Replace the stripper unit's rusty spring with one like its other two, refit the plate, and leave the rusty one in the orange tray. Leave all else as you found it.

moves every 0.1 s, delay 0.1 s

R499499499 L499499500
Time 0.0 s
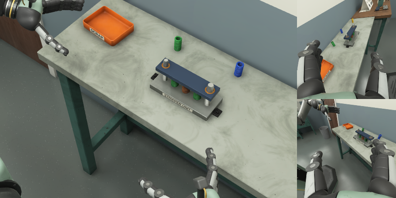C553 R514703352471532590595497532126t500425645i523574647m500574647r477574647e483707236 L444711468593534488477532408126t500576645i523426647m500426647r477426647e322730454

Li500498499r500498499
Li500490495r500490495
L499500499i500486493r500486493
Li500480489r500480489
Li500484491r500484491
Li500487491r500487491
Li500491492r500491492
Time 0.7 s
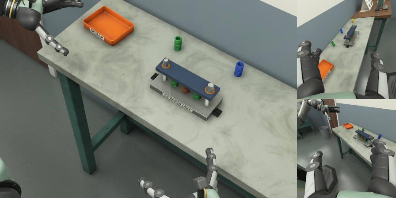C553 R514703352470532590595497532126t500425645i523574647m500574647r477574647e483707236 L444711468593534488477532408126t500576645i523407637m500426647r477407637e322730454

hold
hold
Ri500503499r500503499
Ri500511495r500511495 Li500499500r500499500
Ri500517491r500517491
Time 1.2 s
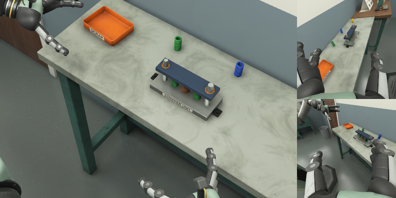C553 R514703352470532590595497532126t500425645i523575646m500574647r477575646e483707236 L444711468593534488477532408126t500576645i523398629m500426647r477398629e322730454

Ri500520489r500520489
Ri500514491r500514491
Ri500513490r500513490
Ri500506495r500506495
Ri500509492r500509492
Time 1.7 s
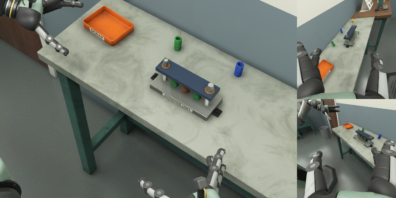C553 R514703352470532590595497532126t500424645i523595635m500574647r477595635e483707236 L444711468593534488477532408126t500576645i523397629m500426647r477397629e322730454

Ri500506494r500506494
R502498499501501501500t500504500m500496500 Lt500496500m500504500
R508496499503503502500t500507500m500493500 Lt500493500m500508500
R517492498506506504500t500510500m500490500 L500500499500501501500t500490500m500510500
R526489498509508507500t500511500m500490500 L501500499500501502500t500489500m500510500
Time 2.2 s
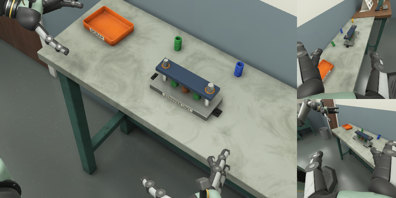C553 R516702352472530591595498530124t500428645i523599633m500570647r477599633e483708236 L444711468593534488477532408124t500572645i523398629m500430647r477398629e322730454

R533486503513509512500t500510500m500489500 L502500500500501502500t500491500m500510500
R539484512518508517500t500508500m500489500 L502500500500501502500t500492500m500511500
R535484525520503519500t500506499m500489499 L502501499500501503500t500494500m500511500
R525485537518497517500t500506499m500489499 L502502499500501503500t500494499m500511500
R514486542515493515500t500506500m500489500 L503501500500502503500t500494499m500511500
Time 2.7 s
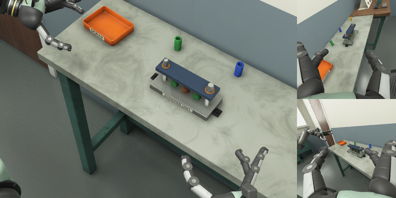C553 R535694359479495598596518521093t500441645i523598633m500552647r477598633e489717244 L446712468591539486474530408093t500559646i523398629m500448647r477398629e322725459

R504488541511492511500t500507500m500489500e527521540 L503501500499502503500t500493499m500511500
R498488540508492508500t500508500m500494500e524524545 L502501499499501503500t500492500m500512500
R493487543506490507500t500509500m500495500e525520550 L502501498500502503500t500491500m500512500
R489486546505489506500t500509500m500497500e525516554 L503501499500502504500t500491500m500512500
R485485549504488505500t500509499e522516562 L505502499500502505500t500491500m500511500
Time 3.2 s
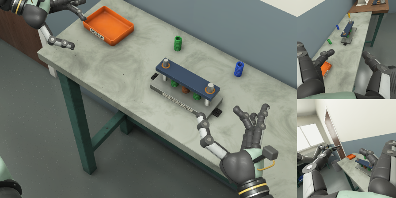C553 R537688380468475591587529539074t500450645i523598633m500541646r477598633e500726263 L448713468589543483469528409070t500550645i523398629m500462647r477398629e323720462

R482485549503488504500t500499500m500496500e519513567 L505502499500503505500t500491500m500505500
R478485547502488503500t500505500i500503498m500485498r500503498e516504560 L505502499500503504500t500491500m500505500
R475486545501488501500t500501500i500504496m500499500r500504496 L504501498499502504500t500490500
R473487543500488500500t500504500i500504496m500503500r500504496 L504501498499502505500t500489500
R471489542500489500500t500504500m500507501 L505502498500503505500t500499499m500504499
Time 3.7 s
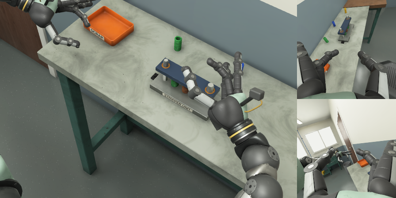C553 R526680406449468580573532560057t500456645i523600632m500531646r477600632e511730295 L451715467584551479463524410048t500538645i523398629m500472647r477398629e325710469

R469491542499489499500 L505502498500503505500t500492498i500502501m500513496r500502501
R467493541498489498500 L505502499500502505500t500498500i500500499m500499500r500500499
R466496539497490497500 L504502499500502505500t500496501i500499499m500497501r500499499
R464499538496490497500 L504502498500502505500t500499501m500494502e516495509
R463502536496490495500 L505502497499502504500t500497500m500497500
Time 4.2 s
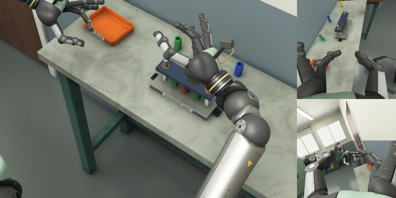C553 R509677430433471568560533573061t500460645i523602629m500538647r477602629e516721319 L454717467577559476457520412037t500531645i523399630m500477646r477399630e330703475

R461506535495491494500 L505502497499503504500m500499500
R462511534494492493500 L505502498500503505500m500499500
R464517533494492492500 L505502498500503505500e521498508
R467524531494493490500 L506502497500502505500e520496508
R470530528493494488500 L506502498500502505500e519496507
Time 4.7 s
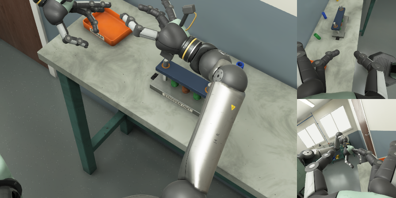C553 R487684451418488556550534580060t500460645i523602629m500538647r477602629e515706342 L457719467569566471450514414037t500529645i523397629m500474647r477397629e342701479

R479536523492495486500 L505501497500503505500e521496507
R487543519492496484500 L505501497500503505500e521497506
R500546514493498483500 L506502498500502505500e520498505
R511546508494499482500 L506502498500502505500e519495505
R522542501495499481500 L505502497500502505500e518494505
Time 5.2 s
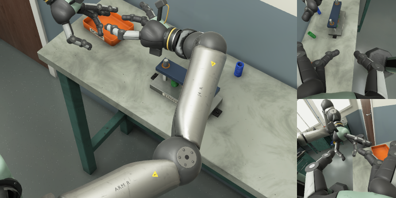C553 R481707463415519549553531579060t500460645i523602629m500538647r477602629e511689355 L460720467562572468446509417037t500529645i523397629m500474647r477397629e351699482

R530538496496500481500 L505501497500502505500e518495504
R537531492497500482500e494475509 L505501498500502505500e517493504
R541527488497500482500 L505501497500502504500e515490504
R544521484497500482500 L504502498500502504500e511490503
R545515482498500483500 L504501498500502503500e510489503
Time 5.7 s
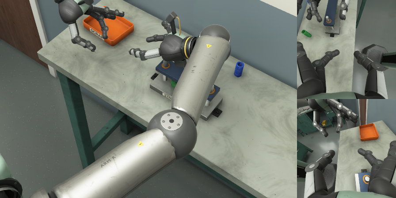C553 R502726459426550546560517578060t500460645i523602629m500538647r477602629e509676359 L462722466554577465442504419037t500529645i523397629m500474647r477397629e358695484

R545510481498499484500 L503500498500501502500e509493502
R545506480498499484500 L502500498500501502500e509494502
R539502481498499487500 L502501498500501502500e509494502
R531500482499499490500 L502500498500501502500e507495501
R521498487499499493500 Le505495501
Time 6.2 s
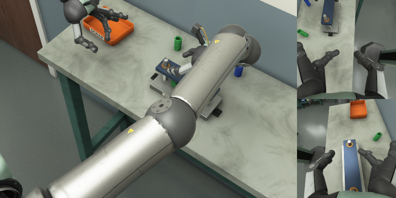C553 R524730450441568543561504579060t500460645i523602629m500538647r477602629e508670360 L464723466549579464440501420037t500529645i523397629m500474647r477397629e361691485

R512499491499499495500 L500499498500500501500
R504499495
R500499497 L500500499
hold
hold
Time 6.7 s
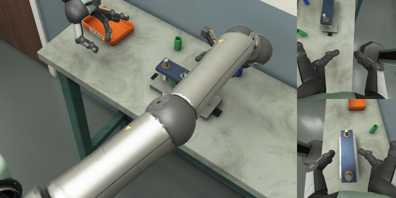C553 R531730447445573541560500580060t500460645i523602629m500538647r477602629e507668360 L464723466548580463439500420037t500529645i523397629m500474647r477397629e362690485

hold
hold
L499498498
R497499496 L499498497
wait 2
R499499497
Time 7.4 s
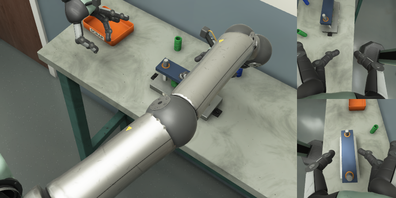C553 R531730446445573541560500580060t500460645i523602629m500538647r477602629e508668359 L464723466548580463439500420037t500529645i523397629m500474647r477397629e362690485

hold
R499500498
R498507500
R497516502500501500500
R497524502
R498528501501501500500
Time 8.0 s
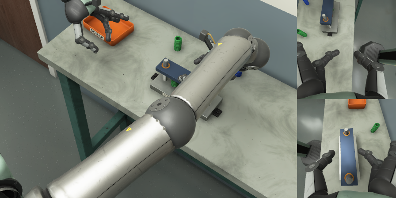C553 R530735447446573541561500579060t500460645i523602629m500538647r477602629e508670360 L464723466548580463439500420037t500529645i523397629m500474647r477397629e362690485

R498526500
R499520499
R499510498
hold
hold
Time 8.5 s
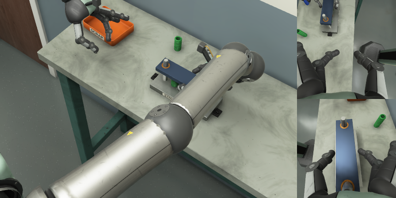C553 R530745448446573542561500579060t500460645i523602629m500538647r477602629e507678361 L464723466548580463439500420037t500529645i523397629m500474647r477397629e362690485

R498499497
hold
Rt500503500m500497500
Rt500507500m500493500
R498499498t500510500m500490500
Rt500511500m500490500
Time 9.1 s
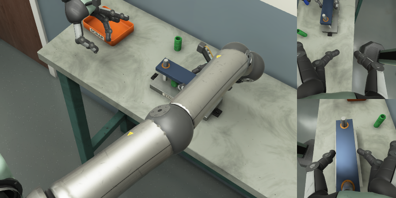C553 R530745448446573542561500579051t500464645i523602629m500533647r477602629e507678361 L464723466548580463439500420037t500529645i523397629m500474647r477397629e362690485

Rt500506499i500499501m500491499r500499501
Rt500513496i500496503m500480494r500496503
Rt500521493i500494505m500468487r500494505
Rt500523492i500494505m500465486r500494505
Rt500525492i500494505m500464486r500494505
Ri500494505r500494505
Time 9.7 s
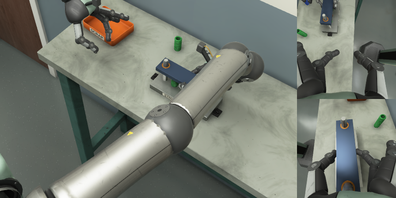C553 R530746448446573542561500579044t500468645i523597634m500529646r477597634e507678361 L464723466548580463439500420037t500529645i523397629m500474647r477397629e362690485

R499498497i500493505r500493505
Ri500493504r500493504
Ri500493504r500493504
R499497497i500493504r500493504
Ri500493504r500493504
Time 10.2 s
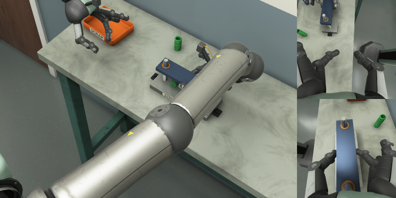C553 R530745448446573542561500579043t500468645i523586641m500529646r477586641e507678361 L464723466548580463439500420037t500529645i523397629m500474647r477397629e362690485

Ri500493504r500493504
Ri500493503r500493503
R499496497
R499495497
R499493497
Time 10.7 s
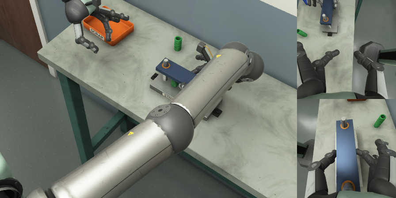C553 R530745448446573542561500579043t500468645i523578645m500529646r477578645e507678361 L464723466548580463439500420037t500529645i523397629m500474647r477397629e362690485

R499491497
R499490497
R499490497
R499490497
R500488496
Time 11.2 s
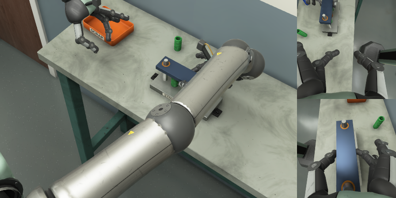C553 R530743448446573542561500579043t500468645i523577645m500529646r477577645e507676361 L464723466548580463439500420037t500529645i523397629m500474647r477397629e362690485

R500488496
R500490496
R500491496
R500491496
R500490496
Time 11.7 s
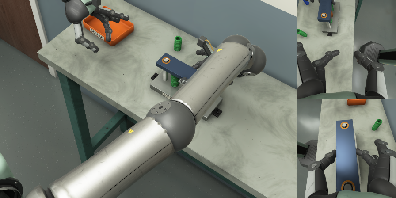C553 R530740448446573542561500579043t500468645i523577645m500529646r477577645e508674360 L464723466548580463439500420037t500529645i523397629m500474647r477397629e362690485

R500490496
R500490496
R499491496
R499492496
R499492497
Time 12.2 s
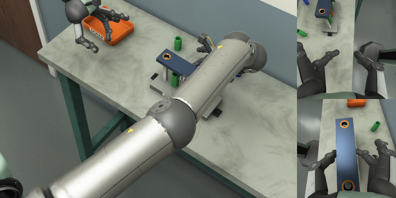C553 R530736448446573542561500579043t500468645i523577645m500529647r477577645e508672360 L464723466548580463439500420037t500529645i523397629m500474647r477397629e362690485

R499491497
R498491497
L499498498
hold
R499497496
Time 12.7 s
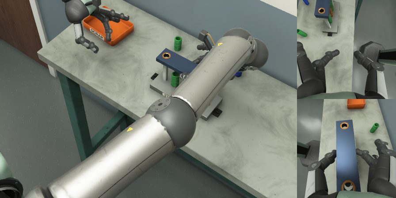C553 R530734448446573542561500579043t500468645i523577645m500529647r477577645e507671360 L464723466548580463439500420037t500529645i523397629m500474647r477397629e362690485

hold
hold
hold
hold
R498496497
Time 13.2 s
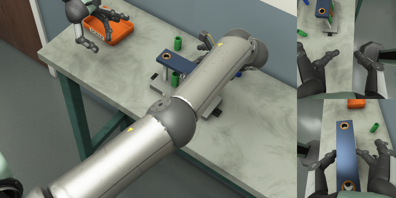C553 R530735448446573542561500579043t500468645i523577645m500529647r477577645e508671360 L464723466548580463439500420037t500529645i523397629m500474647r477397629e362690485

hold
hold
hold
R499492496
R499486496
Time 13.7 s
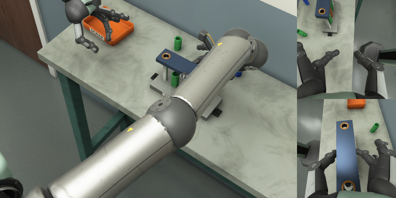C553 R530734448446573542561500579043t500468645i523577645m500529647r477577645e508671360 L464723466548580463439500420037t500529645i523397629m500474647r477397629e362690485

R501483495
R504485492500501500500 L500499497e503496501
R511488487500503500500 L508500496e507493501
R518490482500505500500 L518501493e517492502
R525493477501506500500 L533502489e530489502
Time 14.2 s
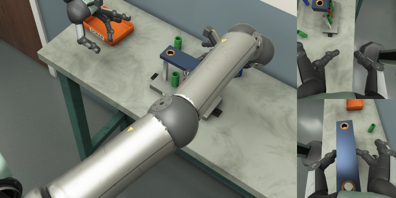C553 R535728444448573544565500576043t500468645i523577645m500529647r477577645e510667356 L468724465548580463439500420037t500529645i523397629m500474647r477397629e364687485

R531494474501507500500 L545503487e538483500
R535495471500508500500 L551505486e545482499
R536495469500508500500 L552506485e549489495
R536496469500508500500 L552507485
R535497469500508500500 L552507485
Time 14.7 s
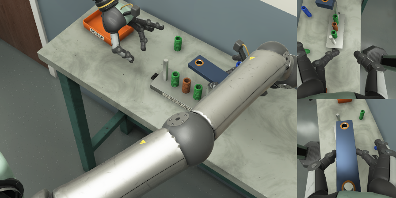C553 R555727430455573551575500566043t500468645i523577645m500529647r477577645e515667348 L495727458547580463439499421037t500529645i523397629m500474647r477397629e388681483

R534499470500508500500 L552507485
R533499471500508500500 L551508485
R529498474500507500500 L549510486501500500500
R523498478500506500500 L544511487
R515498484500504500500 L530511490500500499500
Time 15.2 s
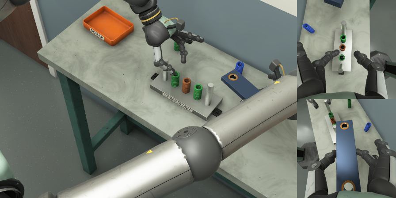C553 R573728416462573557583500556043t500468645i523577645m500529647r477577645e518672344 L524733451547580463439499421037t500529645i523397629m500474647r477397629e415680471

R508497489500503500500 L516510495
R500496495 L505505499
hold
R495496498
hold
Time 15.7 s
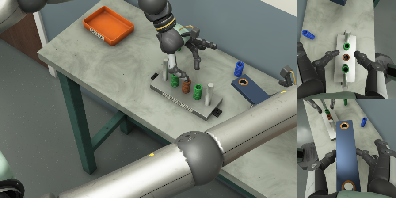C553 R576729414463573557584501554043t500468645i523577645m500529647r477577645e518674343 L528736450548580463439500421037t500529645i523397629m500474647r477397629e420681468

L498499499
hold
L497499499
R494495499 L496499500
hold
hold
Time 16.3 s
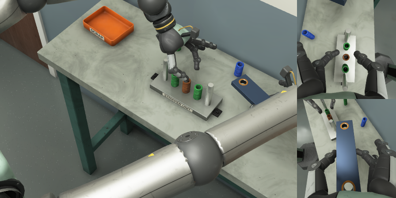C553 R576729414463573557584501554043t500468645i523577645m500529647r477577645e518674343 L528736450548580463439500421037t500529645i523397629m500474647r477397629e419681468

hold
L496505500
L494513501
L494521502
R496496498 L495524502
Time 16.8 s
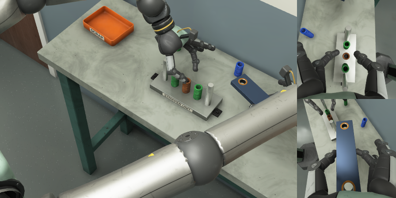C553 R576729414463573557584500554043t500468645i523577645m500529647r477577645e518674343 L527739450548580463439500421037t500529645i523397629m500474647r477397629e418683469

L495523502
L497516501
L498508499
hold
hold
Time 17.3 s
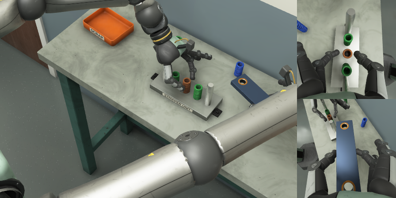C553 R576729414463573557584501554043t500468645i523577645m500529647r477577645e518674343 L527749451548580463439500421037t500529645i523397629m500474647r477397629e418689469

hold
Rt500524493m500464485
Lt500499500m500502500
Lt500495500m500505500
Lt500492500m500509500
Lt500489500m500510500
Lt500493500m500505500
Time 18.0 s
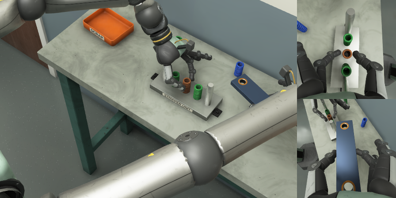C553 R576729414463573557584501554043t500468645i523577645m500529647r477577645e518674343 L526749451548580463439500421027t500524645i523397629m500479647r477397629e418689469

Lm500505500
Lt500494497i500502502m500513495r500502502
Lt500485493i500506505m500525488r500506505
Lt500478490m500534481
L498498499i500506505m500532482r500506505
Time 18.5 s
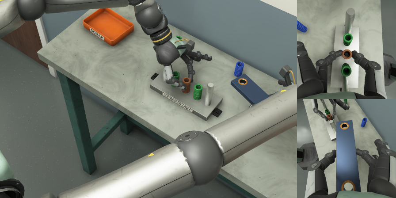C553 R576729414463573557584501553043t500468645i523577645m500529647r477577645e518674343 L527749451548580463439500421017t500520644i523401633m500484646r477401633e418689469

L497495499t500479491i500506505m500532483r500506505
L497487500i500506505r500506505
L497479500i500507505r500507505
L496471502
L494465504501499500500
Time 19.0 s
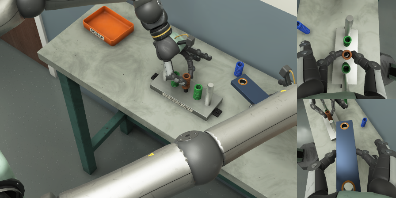C553 R576729414463573557584501554043t500468645i523577645m500529647r477577645e518674343 L526742451548580463439500421017t500519644i523410639m500484646r477410639e417685470

L490465509i500503502r500503502
L486468514500499500500i500504502r500504502
L480472520500498499500
L475477526501497499500e480488512
L471481533501497499500i500504502r500504502e477488512
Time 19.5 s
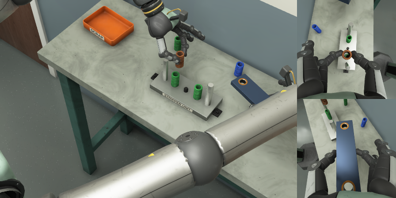C553 R576729414463573557584501554043t500468645i523577645m500529647r477577645e518674343 L520727459549580466442501419017t500519644i523415642m500484646r477415642e412679473

L467486537501497499500
L465493540501496500500i500505502r500505502
L464496542501496500500
L464500542501496499500e472496509
L464504541502496499500i500503501r500503501e470495509
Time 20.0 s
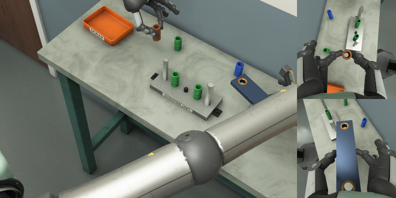C553 R576729414463573557584501554043t500468645i523577645m500529647r477577645e518673343 L502723481552580471447503415017t500519644i523420644m500484646r477420644e396676481

L464506541502496499500e473497507
L463509541501496499500
L464512541501496499500
L466514540502496500500
L466517540502496500500
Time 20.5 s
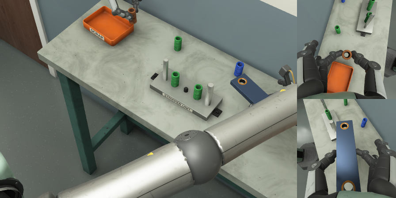C553 R575729414463573557584500553043t500468645i523577645m500529647r477577645e518673343 L482729507556580478455507411017t500519644i523422645m500485646r477422645e377676485

L467519537501496499500
L471521533501497499500
L475522528501497500500
L483520518501498500500
L490515509
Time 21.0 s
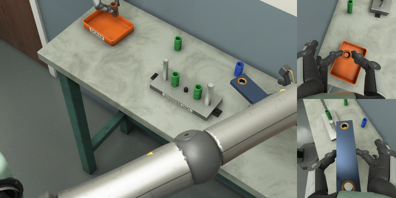C553 R575729414463573557584500553043t500468645i523577645m500529647r477577645e518673343 L469740524557580482460508409017t500519644i523422645m500485646r477422645e372680486

L495508502501499500500
hold
hold
hold
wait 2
L500498497
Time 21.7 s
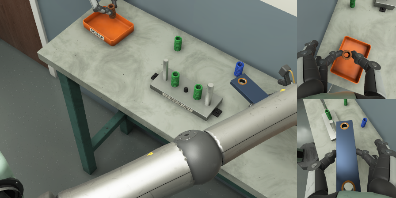C553 R575729414463573557584501553043t500468645i523577645m500529647r477577645e518673343 L467743525558580483461509409017t500519644i523422645m500485646r477422645e371682486

hold
hold
L499498498
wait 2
L498507498
L496516498
L496520498e502506500
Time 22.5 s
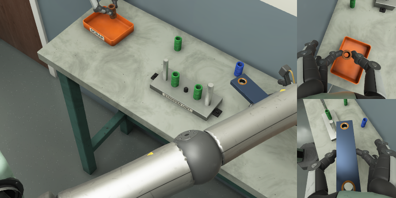C553 R575729414463573557584500554043t500468645i523577645m500529647r477577645e518673343 L467744525558580483461509409017t500519644i523422645m500485646r477422645e371682486

L498518498500500499500
L498513498
L498508498
hold
hold
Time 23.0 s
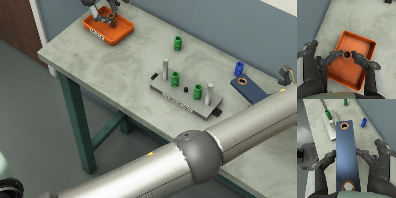C553 R575729414463573557584501553043t500468645i523577645m500529647r477577645e518674343 L467753525558580483460509409017t500519644i523422645m500485646r477422645e370686486

hold
L499499498
L499500498
L499501498
L499498498
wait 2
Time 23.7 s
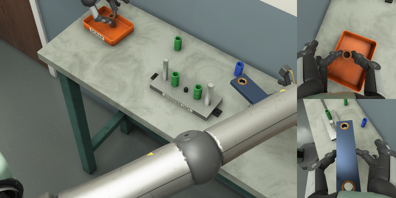C553 R575729414463573557584500553043t500468645i523577645m500529647r477577645e518674343 L467753525558579483461509409017t500519644i523422645m500484646r477422645e370686486

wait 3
Rm500463484 Lt500482493m500527487
Lt500492498m500512496
Lt500501500m500500501
Lm500499500
hold
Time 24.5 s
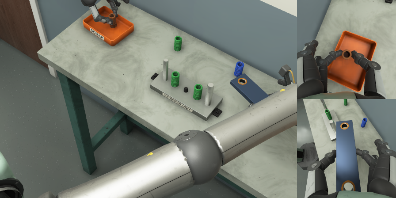C553 R575729414463573557584500554043t500468645i523577645m500529647r477577645e518674343 L467753525558579483460509409021t500521644i523422645m500482647r477422645e370686486

Lt500501500m500500499
Lt500502500i500498499m500499499r500498499
Lt500507500i500493497m500493499r500493497
Lt500509500i500487493m500491499r500487493
Lt500506500i500486492m500493500r500486492
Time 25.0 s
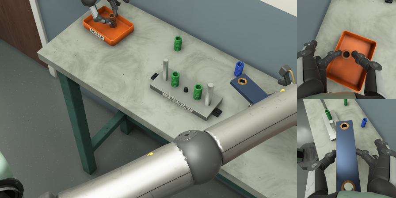C553 R575729414463573557584500553043t500468645i523577645m500529647r477577645e518674343 L467753525558580483460509409028t500524644i523419643m500478646r477419643e370686486

Li500487491m500497501r500487491
Li500489492r500489492
Li500492494r500492494
L499492498
L499485498i500496497r500496497
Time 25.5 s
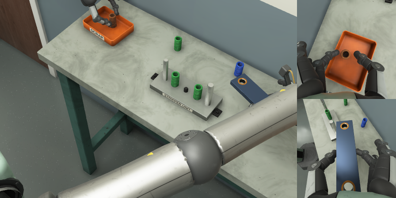C553 R575729414463573557584501553043t500468645i523577645m500529647r477577645e518674343 L467753525558580483460509409037t500528644i523402632m500474647r477402632e370686486

L500480497500499500500i500497498r500497498
L503480496500498500500i500497498r500497498
L509479493499495500500
L515480490499492500500
L523481486499489500500
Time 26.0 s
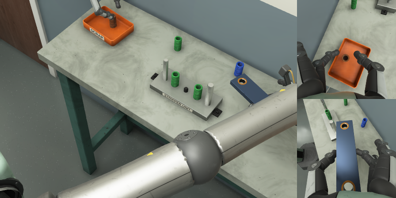C553 R575729414463573557584500553043t500468645i523577645m500529647r477577645e518674343 L471742523559579486467508406037t500528644i523397629m500474647r477397629e369683486

L530483482499485500500
L536487479499483500500
L538491479498482500500
L540493478498480500500
L539495478499480500500
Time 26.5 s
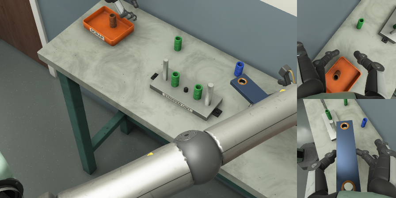C553 R575729414463573557584501553043t500468645i523577645m500529647r477577645e518674343 L491737513561579503499505400037t500528644i523397629m500474647r477397629e377684485

L535497479499483499500e537519493
L530499482499486499500e541538487
L527502484499486500500e545546480
L530503483499484500500e554548470
L534505480498483500500e558543462
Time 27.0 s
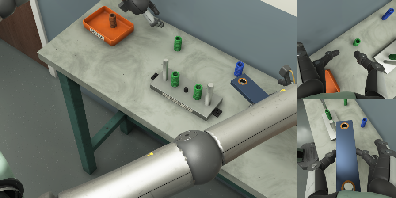C553 R575729414463573557584500553043t500468645i523577645m500529647r477577645e518674343 L509736504558579520529502404037t500529644i523398629m500474647r477398629e399703476

L534507480498483500500e551529463
L531507482499484500500e541516468
L523507486500488500500e528511476
L514508490501492500500e517510482
L506505495501496500500
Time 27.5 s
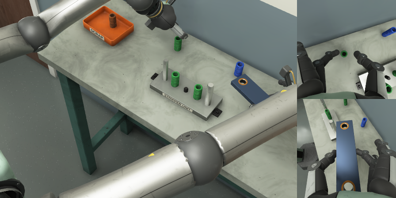C553 R576729414463573557584501554043t500468645i523577645m500529647r477577645e518673343 L524741496551580531552500414037t500529644i523398629m500474647r477398629e418714461

hold
hold
hold
hold
hold
L497498501
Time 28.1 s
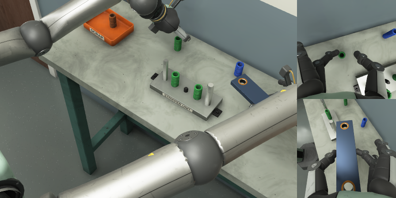C553 R576729414463573557584501554043t500468645i523577645m500529647r477577645e518673343 L525742496551580532553500415037t500529644i523398629m500474647r477398629e418714460

hold
hold
hold
L495504501e499507497
L493512503500499499500e496515495
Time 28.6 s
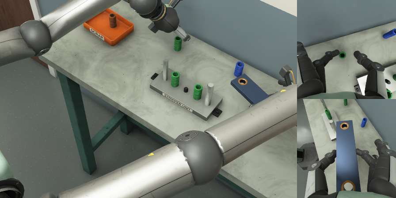C553 R576729414463573557584501554043t500468645i523577645m500529647r477577645e518674343 L524742497551580532553501415037t500529644i523398629m500474647r477398629e418715460

L492520503e493519494
L493523503e492521492
L495521502e494519491
L497515500e497513493
L498506499e500505497
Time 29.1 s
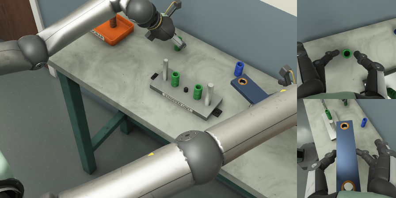C553 R576729414463573557584501554043t500468645i523577645m500529647r477577645e518673343 L522753498551580532553500415037t500529644i523398629m500474647r477398629e414725457

hold
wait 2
Lt500498501m500504500
Lt500494501m500507500
Lt500491500m500510500
Lt500489500m500505500
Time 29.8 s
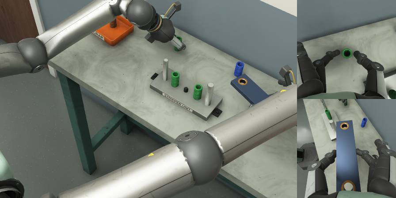C553 R576729414463573557584501554043t500468645i523577645m500529647r477577645e518674343 L522754498551580532553500415033t500527645i523398629m500476647r477398629e414727456

Lt500494500m500505500
Lt500499500m500501500
Lt500493497i500501501m500515494r500501501
Lt500485493i500504504m500527487r500504504
Lt500478489i500507506m500534481r500507506
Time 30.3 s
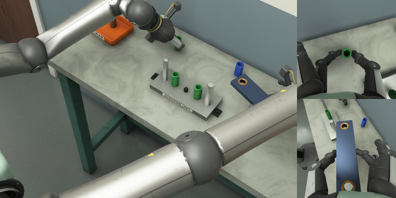C553 R576729414463573557584501554043t500468645i523577645m500529647r477577645e518674343 L522754498551580532553500415020t500520645i523398629m500482647r477398629e414727456

Li500507506m500532483r500507506
Li500507505m500533483r500507505
L498497499t500479491i500507505r500507505
L498492499i500506504r500506504e505499496
L498486498500501500500t500480491i500507504r500507504e507497496
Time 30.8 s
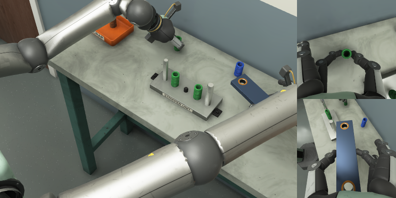C553 R576729414463573557584501554043t500468645i523577645m500529647r477577645e518674343 L522754498551580532553500415017t500518644i523407637m500483646r477407637e414727456

L499481495500503500500i500507504m500534482r500507504
L499476491500506500500
L499475486500510500500i500506503r500506503
L499475481500514500500
L500478477499516500500i500505502r500505502
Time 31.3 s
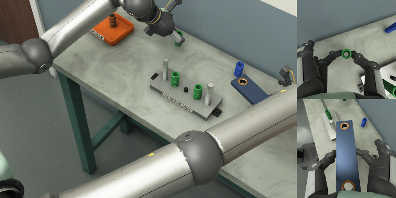C553 R576729414463573557584501554043t500468645i523577645m500529647r477577645e518674343 L522745495554580528545500411017t500518644i523416642m500483646r477416642e418725453

L501483474499518500500i500505502r500505502
L501486476500517499500e504485507
L501488480500515499500e492478523
L498491485500512500500e485472531
L496494485499512501500e488475524
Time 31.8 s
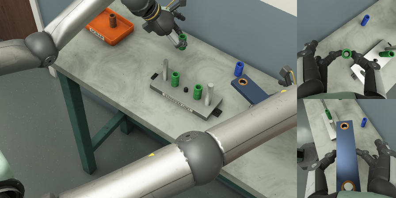C553 R576729414463573557584501554043t500468645i523577645m500529647r477577645e518674343 L524736482560579510516500401017t500518644i523422645m500483646r477422645e421717456

L498494481499515500500e494479516
L500494476499518500500e497480512
L501495475500519500500e500481508
L501496475500519500500e503482504
L501497475499519500500e506483501
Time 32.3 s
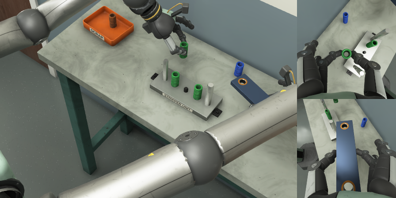C553 R576729414463573557584501553043t500468645i523577645m500529647r477577645e518674343 L525734471560580492487500401017t500518644i523422645m500483646r477422645e417707465

L500498476499518500500e507484500
L500500479500515500500e505485500
L500501482500513499500e506488499
L500501485499511499500e505488499
L499502486499510500500e507489497
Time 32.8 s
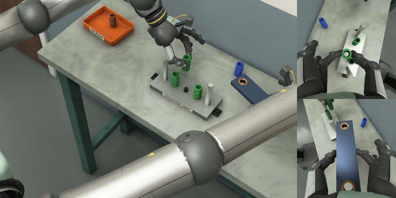C553 R576729414463573557584500554043t500468645i523577645m500529647r477577645e518673343 L526735458554580473455500411017t500518644i523422645m500483646r477422645e419698466

L499502488500509500500e506489497
L499506488500508500500e508492496
L500509490500508500500e507493495
L499513490500507500500e505495496
L498514494e502497499
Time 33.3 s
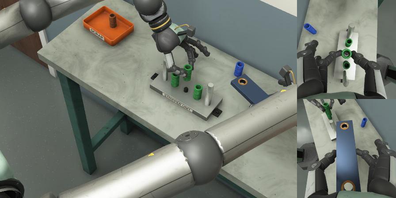C553 R576729414463573557584501554043t500468645i523577645m500529647r477577645e518674343 L527739452548580464441499419017t500518644i523422645m500483646r477422645e421695465

L498512497500501499500e499499501
L498507499
hold
hold
hold
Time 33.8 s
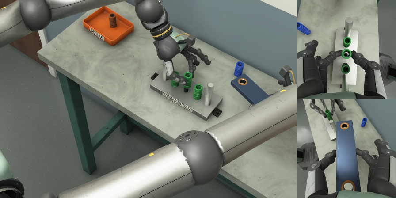C553 R576729414463573557584501554043t500468645i523577645m500529647r477577645e518674343 L527744451548580463440500420017t500518644i523422645m500483646r477422645e420695466

L497499500
L496501501
L496502501e503496500
L497503499e502496500
L498503499e501496500
L498504499e503497499
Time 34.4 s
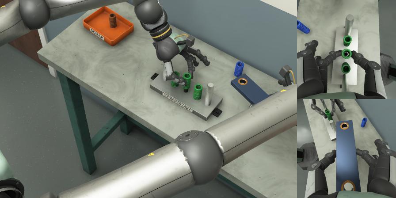C553 R576729414463573557584501554043t500468645i523577645m500529647r477577645e518673343 L526746451548580463440500420017t500518644i523422645m500483646r477422645e419695467

L498503500e503496499
L498503500e503498498
L497503499e503498499
L497504499e503501498
L498503500
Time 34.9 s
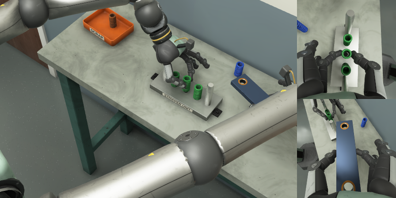C553 R576729414463573557584501554043t500468645i523577645m500529647r477577645e518673343 L526748451548580463439500420017t500518644i523422645m500483646r477422645e419694467

L498502499
hold
L497500499
L497501500
L498501499
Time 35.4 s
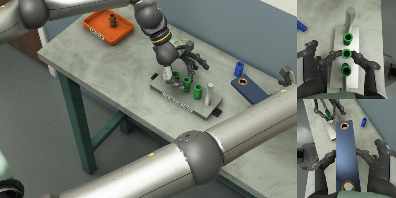C553 R576729414463573557584501554043t500468645i523577645m500529647r477577645e518673343 L526750451548580463439500420017t500518644i523422645m500484646r477422645e418695467

L498501499
L498502499
hold
L498498500
hold
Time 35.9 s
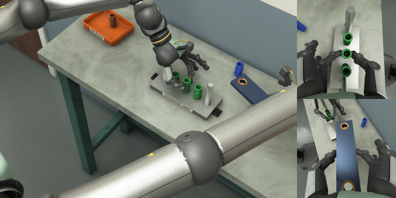C553 R576729414463573557584500553043t500468645i523577645m500529647r477577645e518674343 L526750451548580463439500420017t500518644i523422645m500484646r477422645e418695467

L498499499
hold
hold
hold
Lt500489496m500520492
Lt500499500m500502500
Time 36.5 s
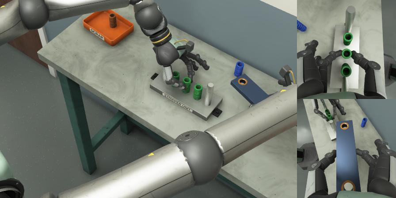C553 R576729414463573557584501554043t500468645i523577645m500529647r477577645e518673343 L526750451548580463440500420017t500518644i523422645m500483646r477422645e418695467

Lt500501500m500499500
hold
Lt500500499m500500499
Rt500523494m500463483 Lt500501500m500500499
Lt500504500m500496500
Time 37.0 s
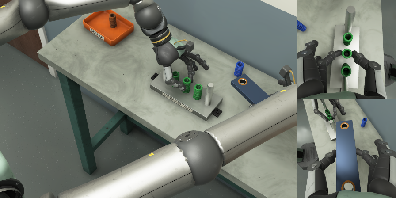C553 R576729414463573557584501554043t500468645i523577645m500529647r477577645e518673343 L526750451548580463439500420022t500521644i523422645m500481646r477422645e418695467

Lt500508500i500488494m500491500r500488494
Lt500509500i500486492r500486492
Lt500505500i500483490m500495500r500483490
Li500485490r500485490
Li500488492r500488492
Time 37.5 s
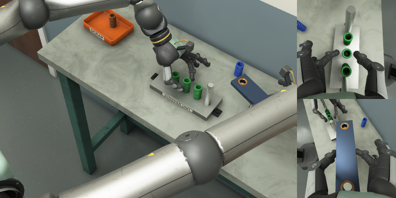C553 R576729414463573557584501554043t500467645i523577645m500529646r477577645e518673343 L526750451548580463440500420037t500529644i523408637m500473646r477408637e418695467

L498495500i500493494r500493494
L497489500t500500501
L496484500i500497497r500497497
L494482500
R493496499 L491482501i500496496r500496496
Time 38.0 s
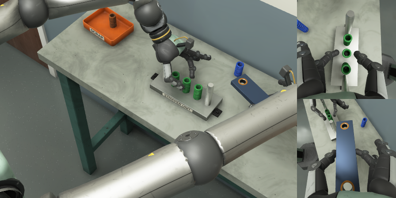C553 R576729414463573557584501554043t500467645i523577645m500529646r477577645e518673343 L526746451548580463440500420038t500529645i523401632m500473646r477401632e418693468

R489495503500498500500 L487484503i500496496r500496496e493489507
R482494508501497500500 L481485505e487489511
R474495514501495500500 L474483508e479489514
R468495519501494501500 L467482511e472489516
R462496523501493501500 L459482513e467491518
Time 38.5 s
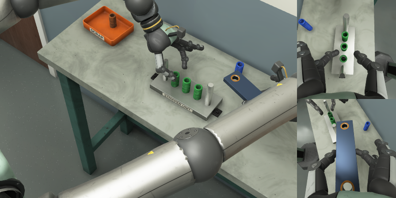C553 R570728418461573556582500557043t500467645i523577645m500529646r477577645e518671344 L518738454548580463440500420038t500529645i523401632m500473646r477401632e410689474

R459495525501492501500 L455482514e462487518
R458496526501492501500 L452482515e460488517
R458497526502492501500 L451484516e459492513
R459498526502492501500 L451486516e457490510
R461499524501492501500 L452487514e458489509
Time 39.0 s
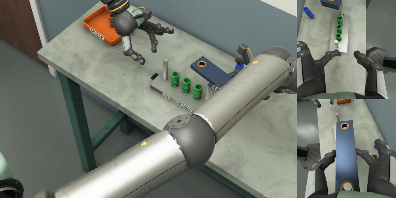C553 R550728433451571551573501568043t500467645i523577645m500528646r477577645e514669349 L495730462548580463440500420038t500529645i523401632m500473646r477401632e387684483

R466500521501493501500 L455488513e463494505
R473500516502494501500 L463490511e471495503
R479501511501496501500 L473494507e480497502
R485502507501497501500 L485496503e491499500
R488503505 L494498500
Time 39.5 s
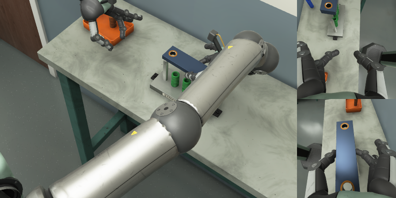C553 R533730446444570545564501577043t500467645i523577645m500528646r477577645e510670357 L473724469548579463440499420038t500529645i523401632m500473646r477401632e366680486

R491505503501499500500
R494505500 L500498498501500500500
R497505497500499500500
hold
hold
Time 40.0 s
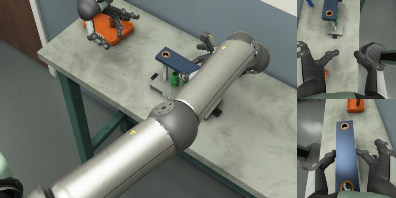C553 R530735448443569544561501579043t500467645i523577645m500528646r477577645e508673360 L472724470548580463439500420038t500529645i523401632m500473646r477401632e365680486

R499496497
hold
hold
hold
R500497495 L500499497
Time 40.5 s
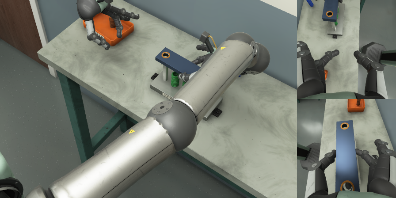C553 R530735448443569544561501579043t500467645i523577645m500528646r477577645e508673360 L472724470548580463439500420038t500529645i523401632m500473646r477401632e365680486

R501497495 L501499497
hold
hold
L499499498
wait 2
R498497497500499500500
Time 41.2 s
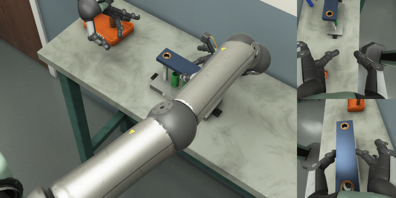C553 R530735448443569544561501579043t500467645i523577645m500528646r477577645e508673360 L472724470548580463439500420038t500529645i523401632m500473646r477401632e365680486

R498499497
R498500497
R499501497t500525492m500464484
R499501497
R498502497501500500500
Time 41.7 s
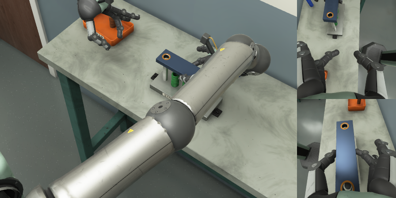C553 R530736448442569543561501579043t500467645i523577645m500528646r477577645e507674361 L472724470548580463439500420038t500529645i523401632m500473646r477401632e365680486

R498502497
R499502496
R499501496
R498501496
R499501497
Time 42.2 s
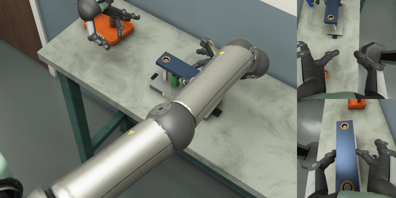C553 R530739448442569544561500580043t500467645i523577645m500529646r477577645e507676361 L472724470548580463439500420038t500529645i523401632m500473646r477401632e365680486

R499502497
R498502496
R499501496
R499501497
R499502496
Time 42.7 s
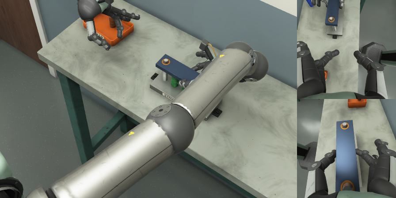C553 R530742448442569544561500580043t500467645i523577645m500529646r477577645e507678361 L472724470548580463440500420038t500529645i523401632m500473646r477401632e365680486

R499502496
R499501496
R499502496
R499503496
R499503496
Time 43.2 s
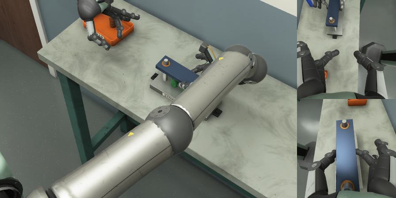C553 R530744448442569544560500580043t500468645i523577645m500529646r477577645e507680361 L472724470548580463439500420038t500529645i523401632m500473646r477401632e365680486

R499500497
hold
hold
hold
R499497497
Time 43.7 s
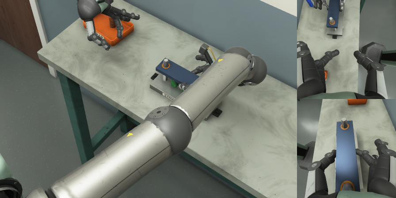C553 R530746448442569544561500580043t500468645i523577645m500529646r477577645e507680362 L472724470548580463439500420038t500529645i523401632m500473646r477401632e366680486

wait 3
R499499497t500515497m500477493
Rt500503499m500496499
Rt500499500m500501500
hold
Rt500499500
Rm500500499
Rt500496500i500502499m500504500r500502499
Rt500494500i500511494m500507500r500511494
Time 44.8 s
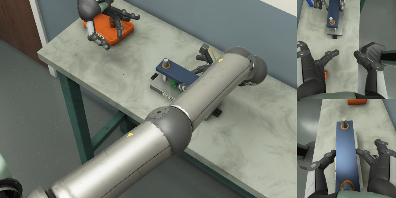C553 R530745448442569544561500580049t500465645i523577645m500532646r477577645e507680362 L472724470548580463439500420038t500529645i523401632m500473646r477401632e366680486

Ri500517491r500517491
R498499498t500498499m500503500
R499497496i500515490r500515490
R503494493t500501500i500510492r500510492
R508486488i500508494r500508494
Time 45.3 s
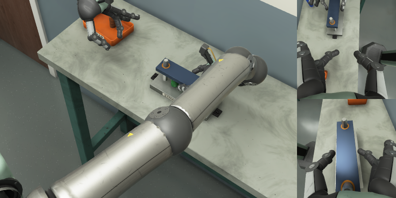C553 R530745448442569544560500580058t500461645i523596634m500537646r477596634e507680362 L472724470548580463439500420038t500529645i523401632m500473646r477401632e366680486

R514476482
R519468478i500502498r500502498
R522464475
R522464475
R521465476
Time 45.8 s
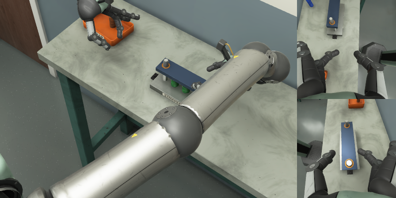C553 R542728437443569544561500579058t500461645i523602629m500537646r477602629e511670355 L472724469548580463439500420038t500529645i523401632m500473646r477401632e366680486

R516472480
R512479485
R506488490
R502494494
hold
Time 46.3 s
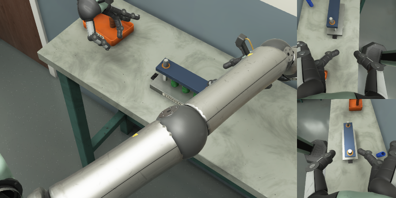C553 R548719430442569544561500579058t500461645i523602629m500537646r477602629e512667353 L472724470548580463440500420038t500529645i523401632m500473646r477401632e366680486

hold
R497499498
hold
hold
hold
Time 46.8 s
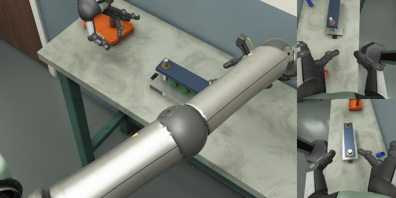C553 R548719430442569544561500579058t500461645i523602629m500537646r477602629e512667353 L472724469548580463439500420038t500529645i523401632m500473646r477401632e366680486

hold
hold
hold
hold
hold
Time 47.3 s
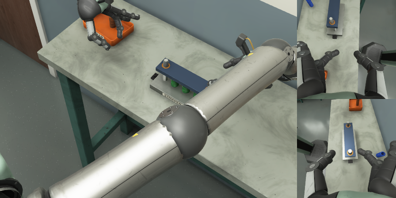C553 R548719430442569544561500579058t500461645i523602629m500537646r477602629e512667353 L472724470548580463439500420038t500529645i523401632m500473646r477401632e366680486

hold
hold
hold
hold
hold
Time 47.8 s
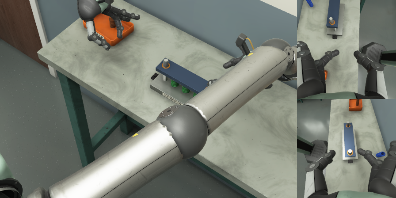C553 R548719430442569544561500579058t500461645i523602629m500537646r477602629e512667353 L472724470548580463439500420038t500529645i523401632m500473646r477401632e366680486

done
